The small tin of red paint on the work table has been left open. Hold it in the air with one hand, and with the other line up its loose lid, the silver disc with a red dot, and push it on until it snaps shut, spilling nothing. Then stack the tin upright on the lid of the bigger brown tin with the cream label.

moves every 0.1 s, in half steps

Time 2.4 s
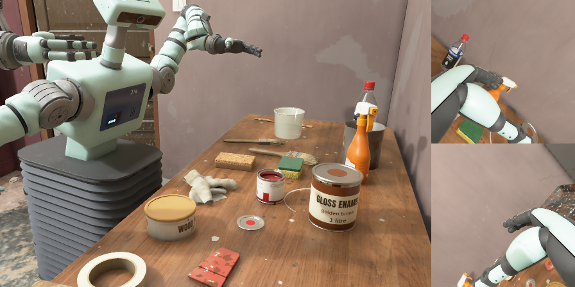C519 R441510408586494550551513415081t513490603i518589604m503590605e345569411 L518521514529512405406484470080t513510603i518411604m503411605e473496618

R499496503 L499498503
R501506502e494498502 L501506502e508510499
R504522500501500502500e486504508 L503524501501500502500e522534500
R506538500e485516510 L504540500e529556502
R504544500e485526512 L504546500e527566502
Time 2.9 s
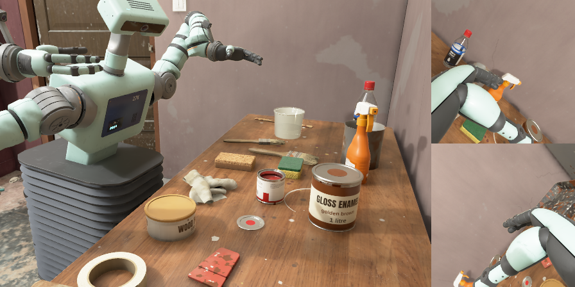C519 R442518408586495550551514415081t513490603i518589604m503590605e342570412 L519528513529513405406484469080t513510603i518411604m503411605e477503618

R499538503e489530511 L500538500e528574506
R491522505e493524509 L493520503e543588511
R488502507499500496500e491506510 L490500506499500496500e539566513
R490490508e492496507 L492492507e519526505
Le504498500
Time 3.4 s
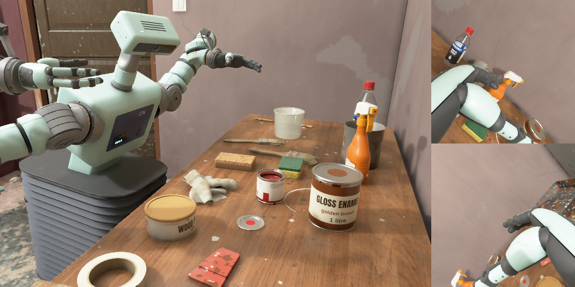C519 R441521409586494550551512415081t513490603i518589604m503590605e339574415 L518532514529512405406485469080t513510603i518411604m503411605e485520620

R496498501 L497498503
hold
hold
Rm500497500
Ri498500500m500480498
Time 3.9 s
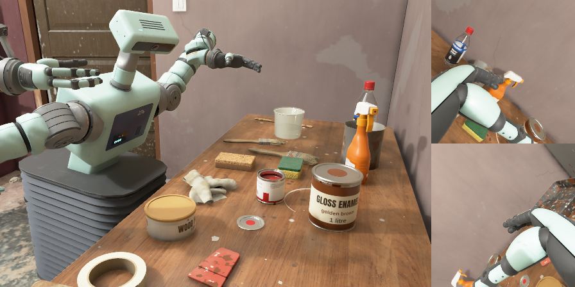C519 R441522408586494550551513415081t513490603i518589604m503588605e339574415 L518532514529512405406485469080t513510603i518411604m503411605e485519620

Ri496500500m500457483 L497496503
Ri495500500m502453463
R499498503m502469463
Rm502488476
hold
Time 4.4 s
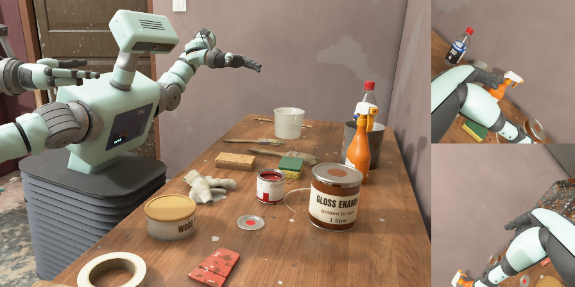C519 R441522408586494550551513415060t513490603i513587604m505537567e339574416 L518532514529512405406485469080t513510603i518411604m503411605e485519620

Rm500499495
hold
R499496503502498499500 L499498503
R505492507506494498500
R514488514514488492500e517504483
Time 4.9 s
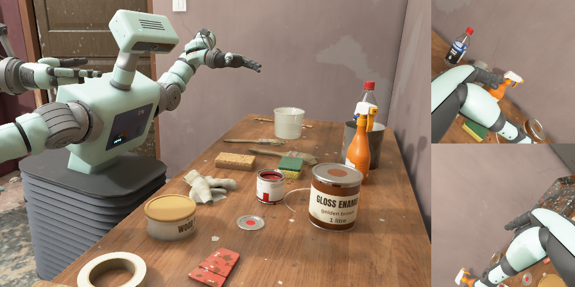C519 R442521409584491553554515417060t513490603i513587604m505537563e340574415 L518532514529512405406485469080t513510603i518411604m503411605e485519620

R522482519523482487500e529510476
R527474526530474484500e539510468
R534464532538468483500e548504462
R537460535544464485500e557500459
R540462532542462488500e561500459
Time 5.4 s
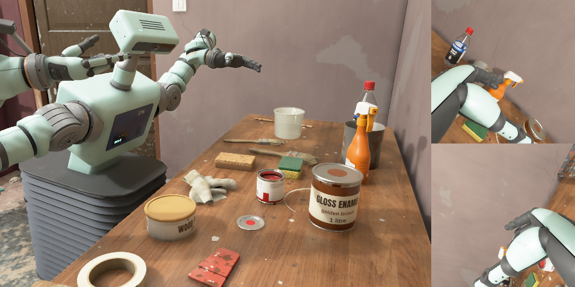C519 R450512417564460566577530444060t513490603i513587604m505537563e351576406 L518532514529512405406485469080t513510603i518411604m503411605e485519620

R544476519533468491500e566506461
R553496505516476496500e568508465
R564518494496484501500e571512468
R572534493481490507500e575512471
R579544499471492509500e578508474
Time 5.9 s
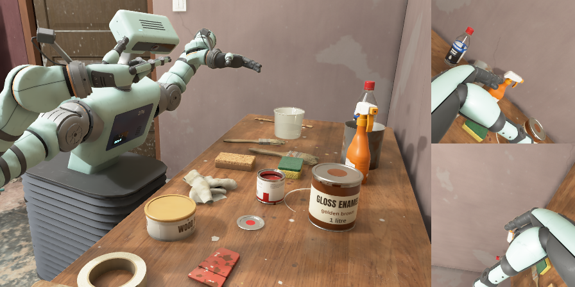C519 R467516418551459576586532460060t513490603i513587604m505537563e370579397 L518532514529512405406485469080t513510603i518411604m503411605e485519620

R588552505462492506500e581506477
R595564512449492507500e586502479
R599574522438490507500e590496484
R598580531430486508500e592488488
R592580537426484507500
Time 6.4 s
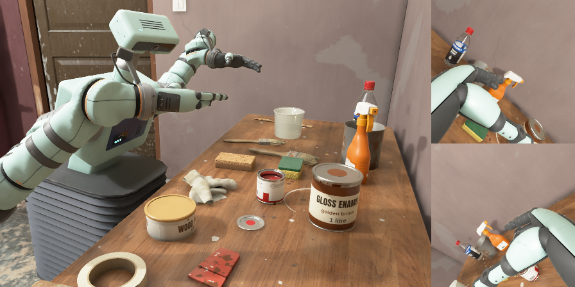C519 R494537423541507591590515458060t513490603i513587604m505537563e394578392 L518532514529512405406485469080t513510603i518411604m503411605e485519620

R584580540421480507500
R577574537419478506500e586462501
R566570532417476507500e579452506
R554564522419474508500e570446509
R545554510421474507500e563444512
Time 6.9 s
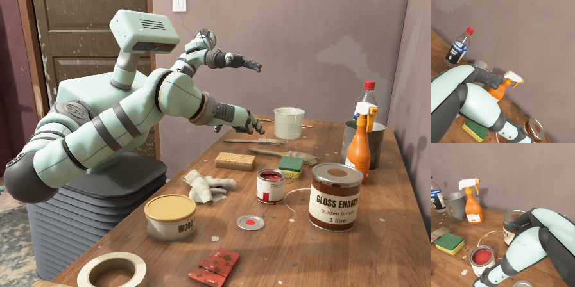C519 R512558431519571568597495478060t513490603i513587604m505537563e416567392 L518532514529512405406485469080t513510603i518411604m503411605e485519620

R536544499424474508500e555446515
R525532488428476509500e547446516
R518520480435480508500e539450517
R512512476443482509500e530454516
R510504475452486508500e525458516
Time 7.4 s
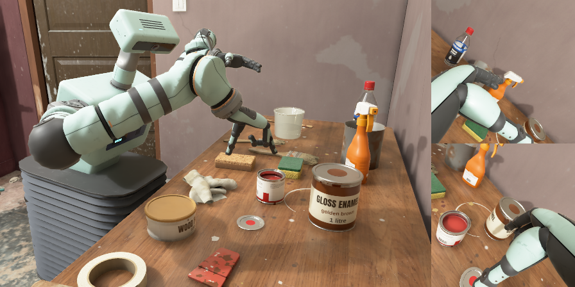C519 R518567424502599517600497501060t513490603i513587604m505537563e427552396 L518532514529512405406485469080t513510603i518411604m503411605e485519620

R506500476460490507500e520468514
R501496480468492506500e515474511
R499494486478494504500e512484508
R499494492490498502500e508494505
R499496496496498501500
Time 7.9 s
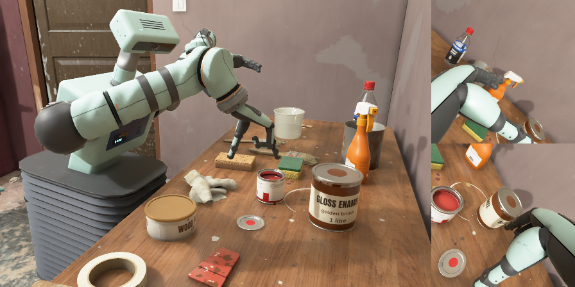C519 R518567419498600496600503507060t513490603i513587604m505537563e429546398 L518532514529512405406485469080t513510603i518411604m503411605e485519620

hold
hold
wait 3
R497494503
R495494504
hold
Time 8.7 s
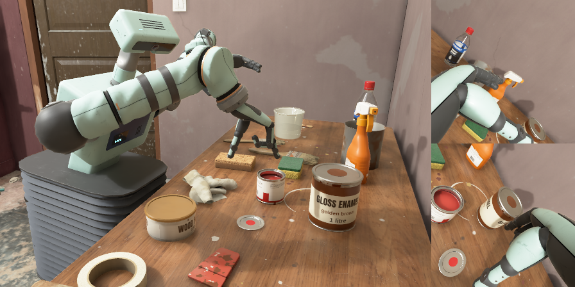C519 R518566419497600495600503508060t513490603i513587604m505537563e429545398 L518532514529512405406485469080t513510603i518411604m503411605e485519620

hold
hold
R498518501t500505501i500495501
R498544501t500509500
R497564499i500495499
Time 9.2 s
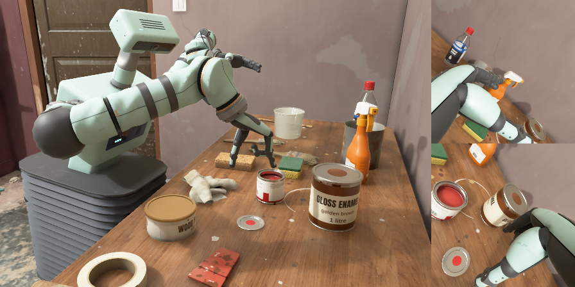C519 R518573419497600495600503508050t513496604i513580606m505537563e429548398 L518532514529512405406485469080t513510603i518411604m503411605e485519620

R497574499t500506497i500499498
R498578501499502498500t500502498
R498574501t500504499i500499500
R498560501t500514500i500487502m500500498
R498544501t499499500i500499498m500500499
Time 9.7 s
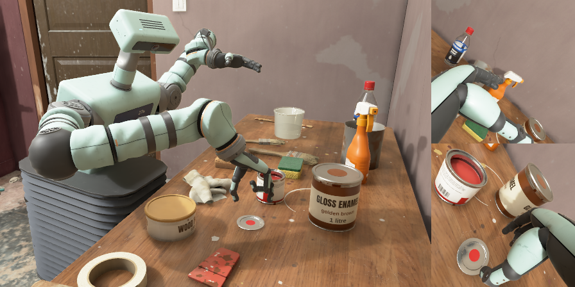C519 R518593419498600495600502507036t513507602i513574606m505537562e427557395 L518532514529512405406485469080t513510603i518411604m503411605e485519620

R498522501m500500501
Rm500500501
hold
R498496501
hold
L501496504
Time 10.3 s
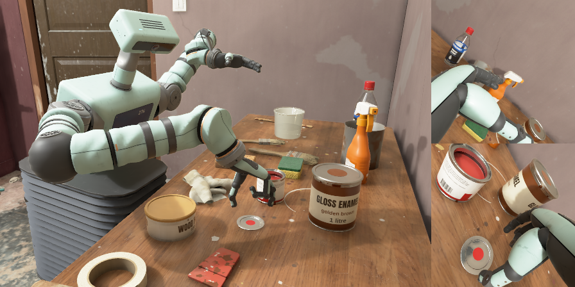C519 R518595419498600495600502507046t512499602i513579602m505537562e426558395 L518532514529512405406485469080t513510603i518411604m503411605e485519620

Rt501500500 L513494512500498500500
L528490523501496502500e504520516
L541488533503496501500e502528523
L551492538503496501500e508540527
L561498541503498503500e515550528
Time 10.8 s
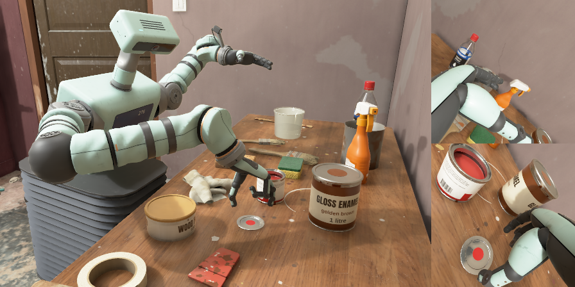C519 R518595419498600495600502507046t513500602i513579602m505537562e426558395 L529531521531514406407484467080t513510603i518411604m503411605e486527626

L566508539504504505500e525560525
L567518528505508507500e533564517
L563534512507514506500e540566504
L556548489510522505500e552570490
L543554462513530501500e561564474
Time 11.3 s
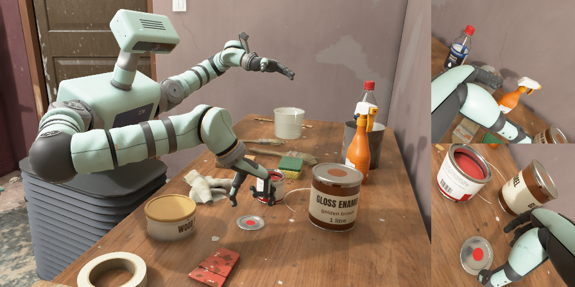C519 R518595419498600495600502507046t513500602i513579602m505537562e426558395 L547540523516522404404481480080t513510603i518411604m503411605e496545629

L527562436517536500500e569562458
L510562415518540495500e573550439
L493560400520544490500e568536433
L479556397520544486500e562520422
L468550401521540483500e553510426
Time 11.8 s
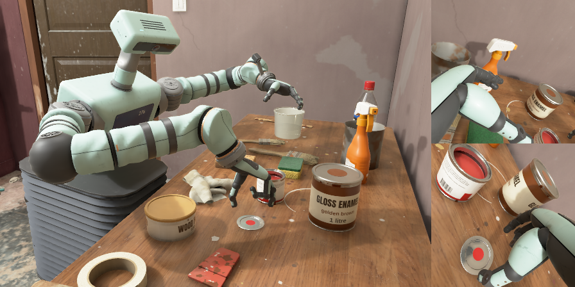C519 R518595419498600495600502507046t513500602i513579602m505537562e426558395 L546558498481540410402490516080t513510603i518411604m503411605e514556614

R496496501 L464542413521536481500e543500428
L465536428517532483500e533494436
L470528445513524484500e523490448
L477520464510516487500e515492462
L486508482506510493500
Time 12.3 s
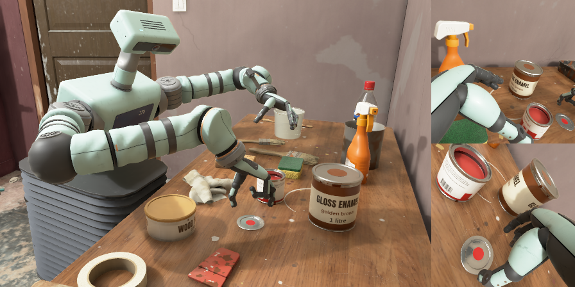C519 R518595419498600495600502507046t513500602i513579602m505537562e426558395 L538567482468555423408500538080t513510603i518411604m503411605e522554599

L493502494
hold
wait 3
L496496501
L494494502
hold
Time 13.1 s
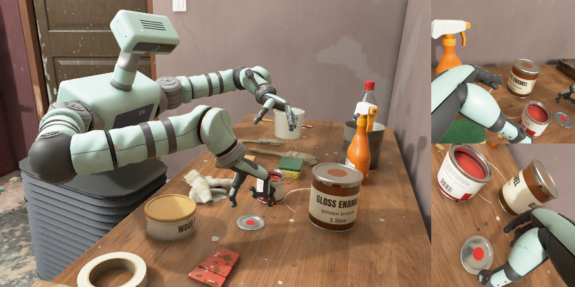C519 R518595419498600495600502507046t513500602i513579602m505537562e426558395 L537567482468555423408500539080t513510603i518411604m503411605e522553598

hold
hold
L500510489
L503526475
L506538461
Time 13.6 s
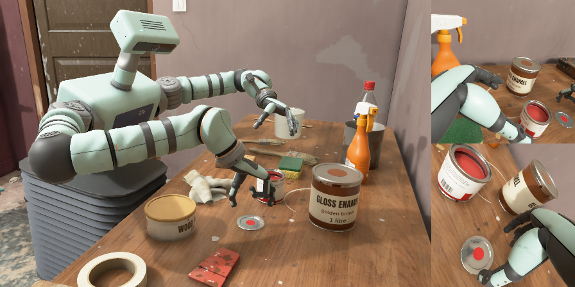C519 R518595419498600495600502507046t513500602i513579602m505537562e426558395 L538571478467555423408500539080t513510603i518411604m503411605e523555595

L508546454
L506546455
L505542457501500497500
L503536464
L502526473
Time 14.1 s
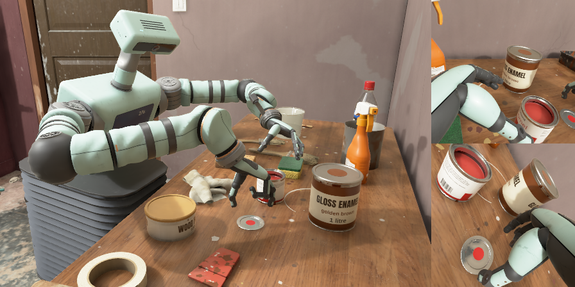C519 R518595419498600495600502507046t513500602i513579602m505537562e426558395 L540584466468556424408500539080t513510603i518411604m503411605e526563584

L501512487
hold
hold
hold
R497516503 L491514488
R497534503 L485530473
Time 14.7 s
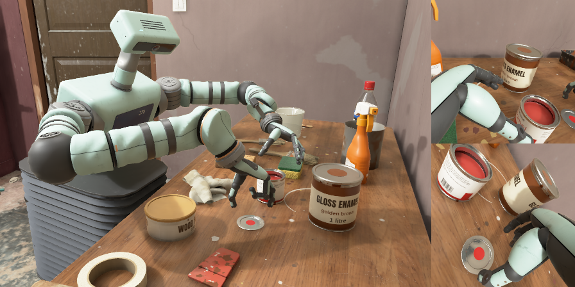C519 R518596419498600495600502507046t513500602i513579602m505537562e426559395 L540586464468556424408500539080t513510603i518411604m503411605e527566581

R496540501 L482540464
R498534501 L480542460
R499528503 L479540457
R497522503 L477534457
R496512501 L479526463
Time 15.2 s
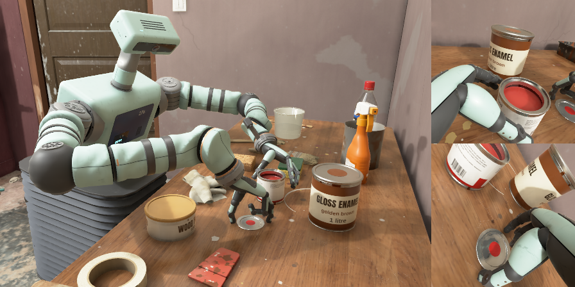C519 R518606419499600495600502507046t513500602i512579602m505537562e425563395 L535598453468556424408500539080t513510603i518411604m503411605e527575569

L485520472
L494510485
Rt499500500 L499502496
hold
Rt499500499i501499501
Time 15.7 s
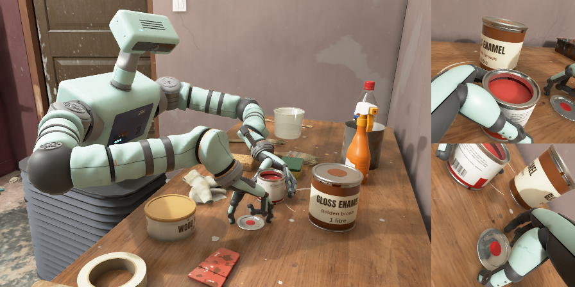C519 R518606419499600495600501507046t512499602i512580602m505537562e425564395 L533601449468556424408500539080t513510603i518411604m503411605e526578565

hold
Ri501498501
L502496499
Rt501500501
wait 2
Rt500505495i500495495 L499498503t500495501i500505501m500505500
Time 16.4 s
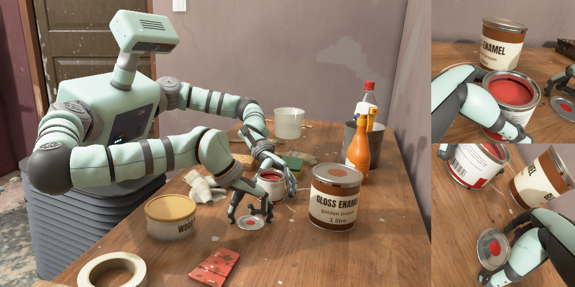C519 R518606419500600495600501507046t513499602i513579602m505537562e425564394 L533601448468556424408500539080t513510603i518411604m503411605e526578565

Rt500509498i500493501 L499500503
R499506503t501519499i501481499m500500498 Li500506501m500505500
Rt502523497i503474496m500500497 Lt500494500i500505500m500505500
Rt501515498i502480497 Lt500494500i500505500m500505500
Rt501515497m500500497 Lt500495500i500504500m500505500
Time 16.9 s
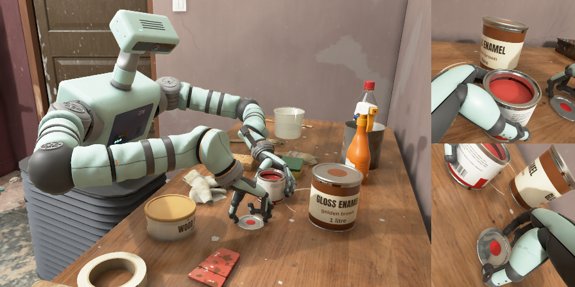C519 R518606419499600495600501507035t513507600i513572600m505537560e425564395 L533601449468556424408500539068t513501604i518421605m504419605e526578565

R498506501501500502500t500517497i501484497m500500497 Lt500495500i500504500m500505500
R497506499t501518497i502483497 Lt499500500i500504500m500505500
Rt501519497i502482497m500500497 Lt500501500i500504500m500505500
Ri502480496 Lt500489500i500505500m500503500
Rt501519496i502478496 Lt502467497i500516500m500508500
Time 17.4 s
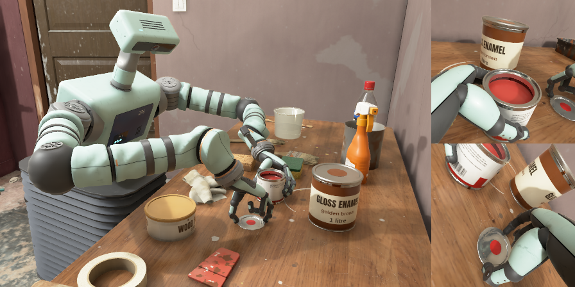C519 R518606419498600495600502506034t514508600i513574600m505537556e426563395 L533601449468556424408500539063t513499604i518425605m503423605e526578565

Rt501520496m500501498 Lt504449488i499528496m500514498
Rt501521495i502476495 Lt505448484i499533494m500518497
Lt505448483i499535493m500521496
Rt501522494i502474494
hold
R500504500t501524493i503472493m500500499 L500496500
R500490500 L500490500
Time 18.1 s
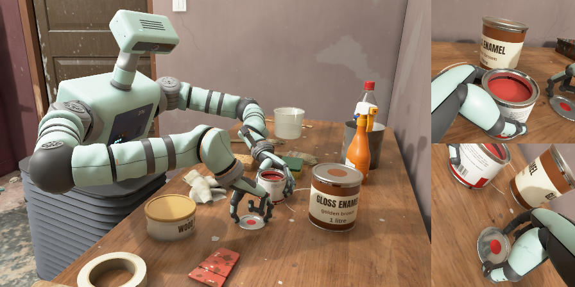C519 R518605419497600495600503507034t514510602i513574600m505538554e426563395 L533601449468556424408500539059t513496605i518425605m503422605e526578565

R499470503e503484501 L498482501
R499440503501502497500 L497472503498498501500
R496418501502504499500 L495466504
R496408501502504499500 L497460503500498500500
R499406503502504499500 L499458503
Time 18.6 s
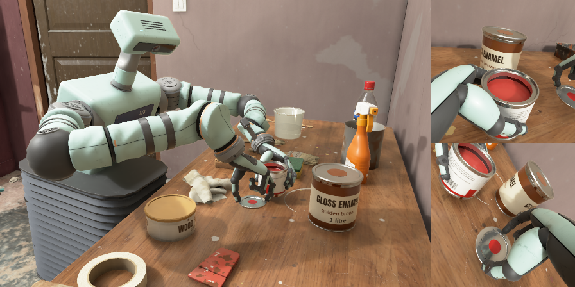C519 R518590419498600497600502504033t515511603i515574601m505538553e426555395 L533594448469556423407500538059t513496605i518425605m503422605e527574565

R499406503502504499500 L498454501500498500500
R500404504503504501500 L496450500
R505406513503504501500 L492450495500498500500
R511410528500504500500 L490452491
R519422544500506500500 L489456487500498500500
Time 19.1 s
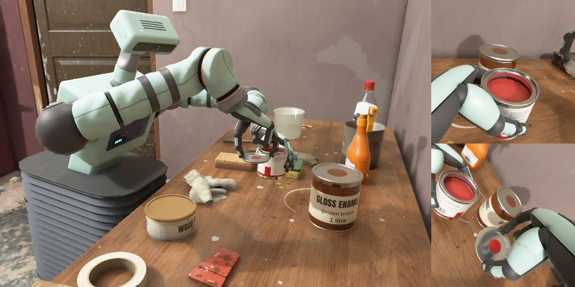C519 R519565422498600499600502501032t515512603i515575601m505538553e431544399 L532582447470556423407500536059t513496605i518425605m503422605e527566563

R525436559502506499500 L488460485500496500500t504449482m501521496
R531454568502504499500 L488468485
R531468569502504499500 L488474485
R525480559 L489480489
R517486543 L490484491499498498500
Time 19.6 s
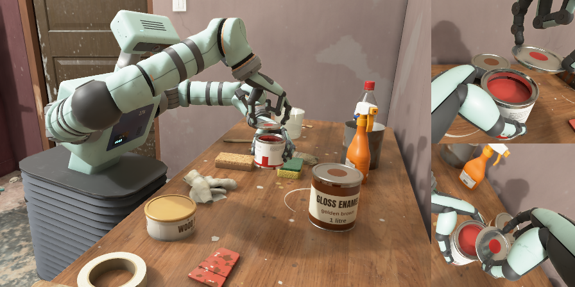C519 R527553438497600501600503497032t515512603i515575601m505538553e443537409 L529574442471556422406500535059t513496604i518425605m503422605e526561558

R507492523
Rt499522490i501470493
R498498501
hold
hold
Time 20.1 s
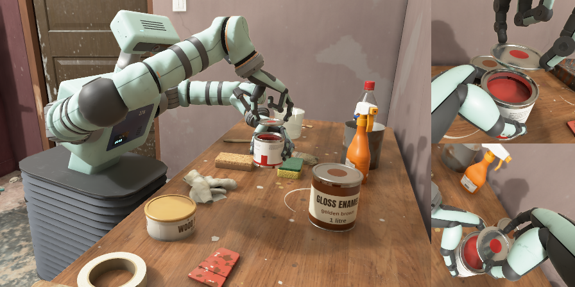C519 R528553441498600501600502497032t515512602i513576601m505538553e445536410 L529574442472556422406500534059t513496604i518425605m503422605e526561557

hold
L496496501
hold
L497496503
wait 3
R496510506504500500500
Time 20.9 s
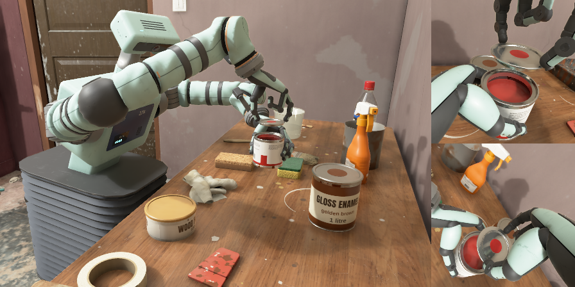C519 R528553441498600501600502497032t514512602i513576601m505538553e445536410 L529574442472556422406500534059t513496604i518425605m503422605e526561557

R493524509507500502500
R494524507
R495520504503500501500
R497516503
R497514503
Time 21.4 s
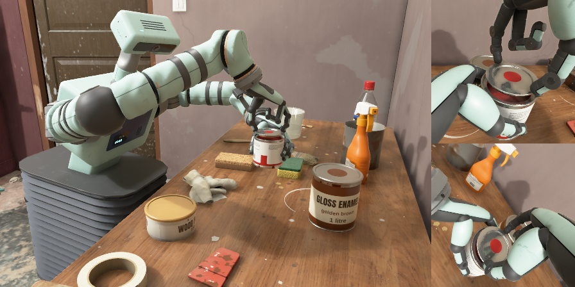C519 R528560442497600505600503497032t514512602i513576601m505538553e444540408 L529574442472556422406500534059t513496604i518425605m503422605e526561557

R499514503
R499514503
R496514501
R496516501
R498520501
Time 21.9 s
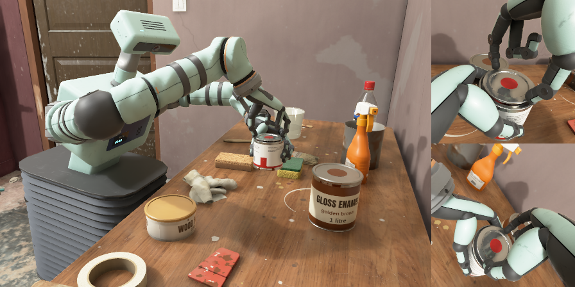C519 R528563442497600505600503497032t515512602i513576601m505538553e443542407 L529575442472556422406500534059t508495604i517425605m502422605e526561557

R498522501t498521491
R498524501
R498524501
Rt500521492i503469493
R496516500 L498486505
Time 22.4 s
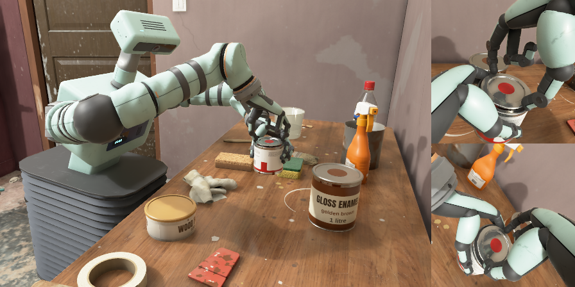C519 R528565442498600505600502497032t515512601i513577600m505538553e443543406 L529575441472556422406499534058t506495604i516425605m503423605e526562557

hold
hold
Lt512442476i501540490m501523495
Lt517433457i501551480m501530492
Lt518432454i499552478m501531491
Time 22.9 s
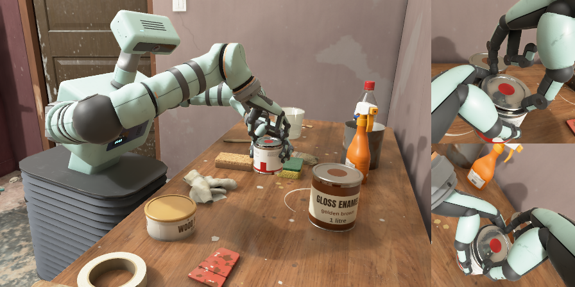C519 R528566442499600505600501497033t516511602i513576600m505538553e443543406 L528575441471555422406499534057t504495603i519427605m503424605e526562557

Li496551479
Li499551479
Lt519432454
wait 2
R496520501
R496526501
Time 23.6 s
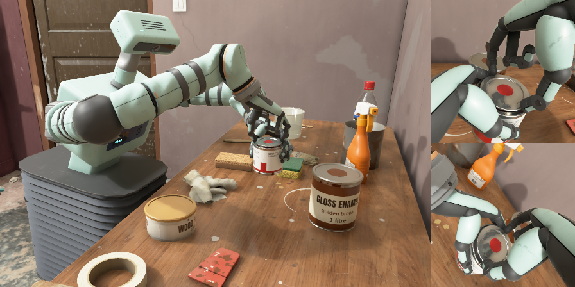C519 R528566442499600505600501497033t516512601i513576600m505538553e443544406 L528575441471555422406499534057t503495603i517427605m503424605e526562557

hold
R497520499
hold
hold
R496526501
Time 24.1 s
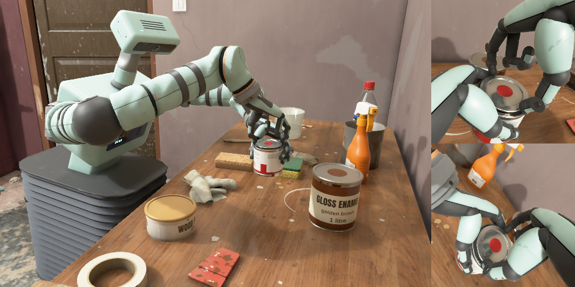C519 R528567442499600505600501497033t516511601i513576600m505538553e443544406 L528575441471555422406499534056t502495603i517427605m503424605e526562557

R496530501
R496528500
hold
hold
R496508500t499517496i502477497
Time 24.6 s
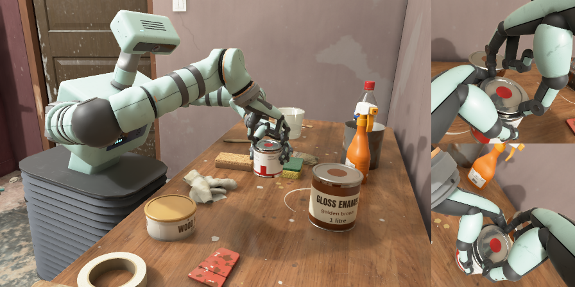C519 R528568442500600505600500497034t516511601i513576600m505538553e442545406 L528576441471555422406499534056t502495603i516427605m503424605e526562557

R496494500t499506499i500492500
R496490501t500500501i500501501
R496490501t502499503i500502502
R498492501t501498503i500502503
R498492501t503497503i500503504
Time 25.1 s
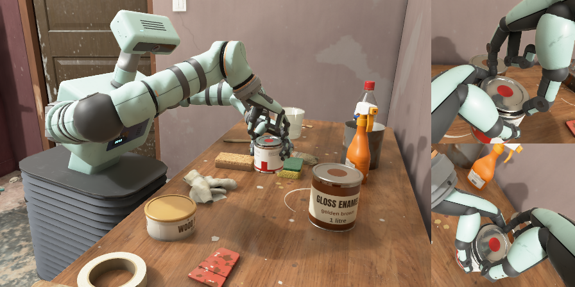C519 R528564442498600505600502497036t517509603i514577602m505538553e443543407 L529574442472555422406500534056t504495603i518427605m504424605e526561557

R498478501t501494503i499508504m500500501
R496460501501502502500t498490502i499510502m500499505
R486442501t495489500i499507499m500500505
R474436499502506499500t495491499i499501500m500500505 L499496503
R470448499507516495500t497494499i500499500m500500505e479474495 L504484499500496500500
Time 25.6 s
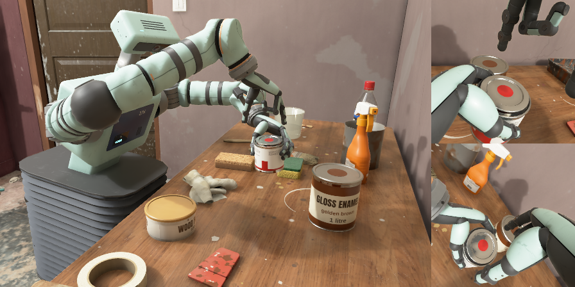C519 R524553442498600507600502493053t514496605i513587604m505537559e442537408 L529573442472556422406500534056t504495603i518427605m504424605e526561557

R470464499512526491500e468480489 L512470493500492500500
R466474496513530490500t499498500 L526458484502488499500
R464482495513530490500m500500501 L540452476502484499500
R460484496513530490500 L554454468500480500500
R455486496512530491500m500500501 L565464464500476500500
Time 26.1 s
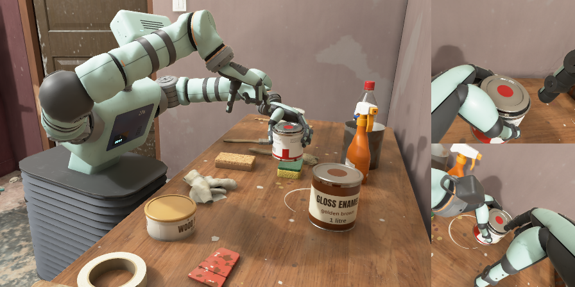C519 R515548441511598518594496465055t513494605i513585605m505537562e431532404 L540563435483556419402500520056t504495603i518427605m504424605e524554550

R455486496512530491500 L573478461499476498500
R456486498513530490500 L576488458499478498500
R456486498513530490500 L572492459497478499500
R456486498513530490500 L565494464497480499500
R454486498513530490500 L552496473499484498500
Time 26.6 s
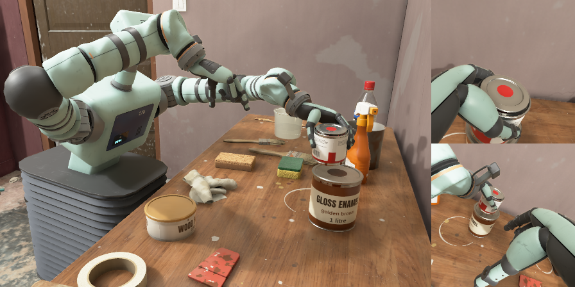C519 R504545439527593524579493439055t513493604i513585605m505537563e418530400 L560561423499556417400500501056t504494603i518427605m504424605e516552532

R454484498513530490500 L537494484499488498500
R455486500512530491500 L517496493
R455486500512530491500 L503496501
R457486500513530490500 L498496505500498500500
R457486500513530490500
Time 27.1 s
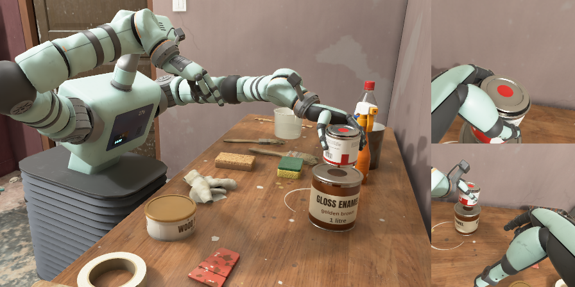C519 R492541438543586526557496418055t513493604i513585605m505537563e407528399 L564561421502556417400500497056t504495603i518427605m504424605e511551525

R459488499512528493500
R463488499510524494500
R473490502507518495500
R482492503505514496500
R490494502
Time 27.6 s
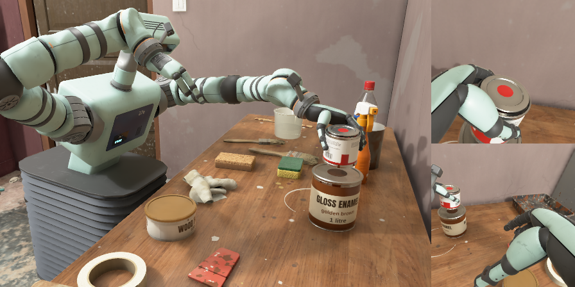C519 R485539438553582523541500409055t513493604i513585605m505537563e402526400 L564561421503556417400500497056t504495603i518427605m504424605e511551524

hold
R497496503500500500500
hold
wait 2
R500496504 L497494508
R500496506
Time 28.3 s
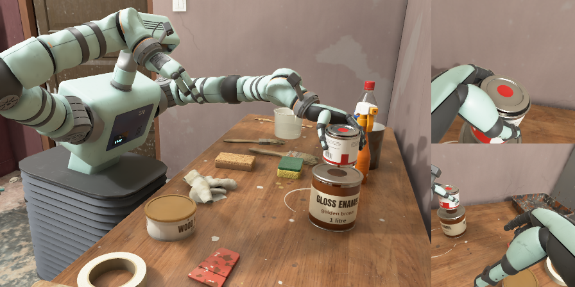C519 R485539438553582524541500409055t513493604i513585605m505537563e401526400 L564561421503556417400500497056t504495603i518427605m504424605e511551525

L497496508
hold
hold
hold
L495512504491500504500
L495528504482500509500
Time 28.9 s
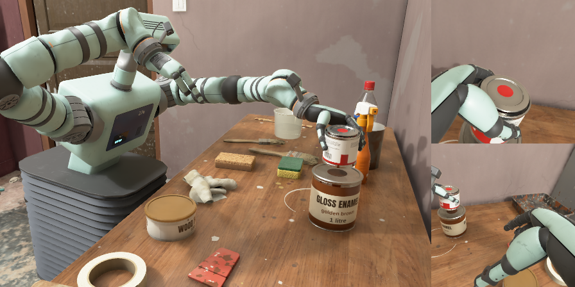C519 R485539438553582524541500409055t513493604i513585605m505537563e402526400 L564562421502554416400499497056t504495603i518427605m504424605e512553526

L498530505486500508500
L497522503
L497508503
L495500504
hold
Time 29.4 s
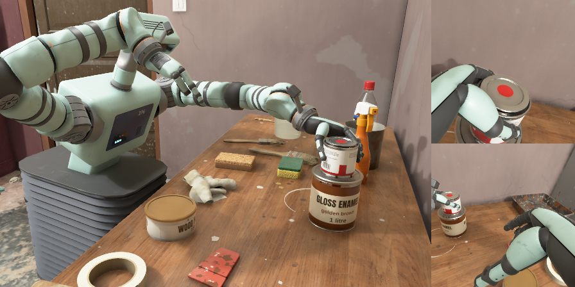C519 R485539438553582524541500409055t513493604i513585605m505537563e402526400 L564567421501548412400496497056t504494603i519427604m504424605e514557528

hold
Lt514439470i498541488m500524495
L499498503t505471496i499515499m500508499
Lt500501500i499500500m499500500
L498494505t499501500i499499500m499499500
L499488513t499502499i499499500m499499500
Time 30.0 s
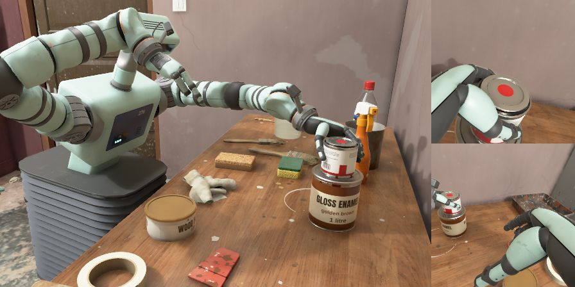C519 R485539438553582524541500409055t513493604i513585605m505537563e402526400 L564567421500549413400495497061t505497603i519424604m504422605e514557528

L497480525t500502499i500499500m500499500
L497468542t501505499i500496500m500495500
L497460553t505511500i500490500m500488500
L498454561t508516499i499485499
L498454561t507511500i499490499m499494500
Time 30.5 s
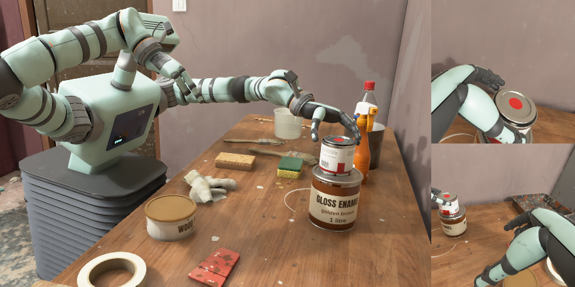C519 R485539438553582524541500409055t513493604i513585605m505537563e402526400 L564559432501548413400496497080t508508603i519414604m504412605e520553540

L498460550t504503500i499497500
L497470537
L498482522
hold
L499496503
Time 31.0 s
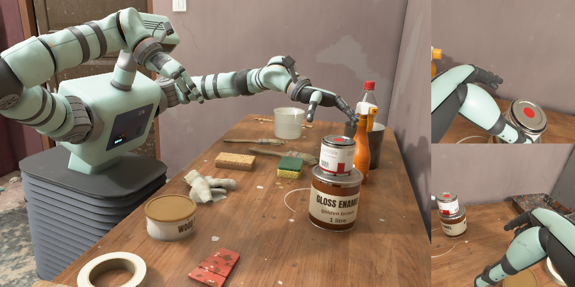C519 R485539438553582524541500409055t513493604i513585605m505537563e402526400 L564553440500549413400495497080t512511603i518411604m503410605e523550548

hold
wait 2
L498496501
L500496500
hold
hold
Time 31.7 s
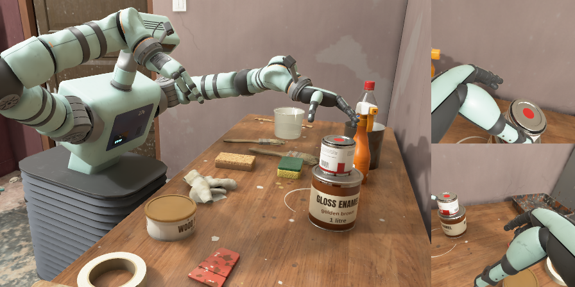C519 R485539438553582524541500409055t513493604i513585605m505537563e402526400 L564553439500549413400495497080t512511603i518411604m503410605e523550547

hold
hold
hold
hold
hold
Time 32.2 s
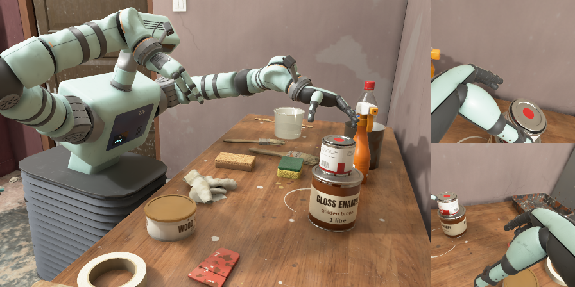C519 R485539438553582524541500409055t513493604i513585605m505537563e402526400 L564553439500549413400495497080t512511603i518411604m503410605e523550547

hold
hold
hold
hold
hold
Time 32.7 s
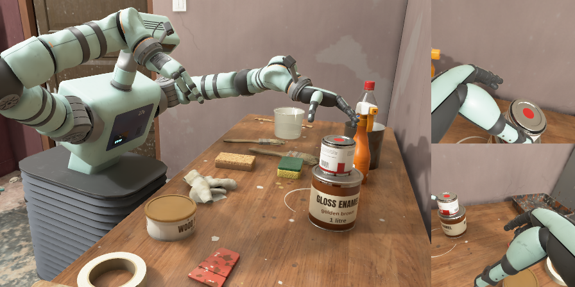C519 R485539438553582524541500409055t513493604i513585605m505537563e402526400 L564553439500549413400495497080t512511603i518411604m503410605e523550547

done
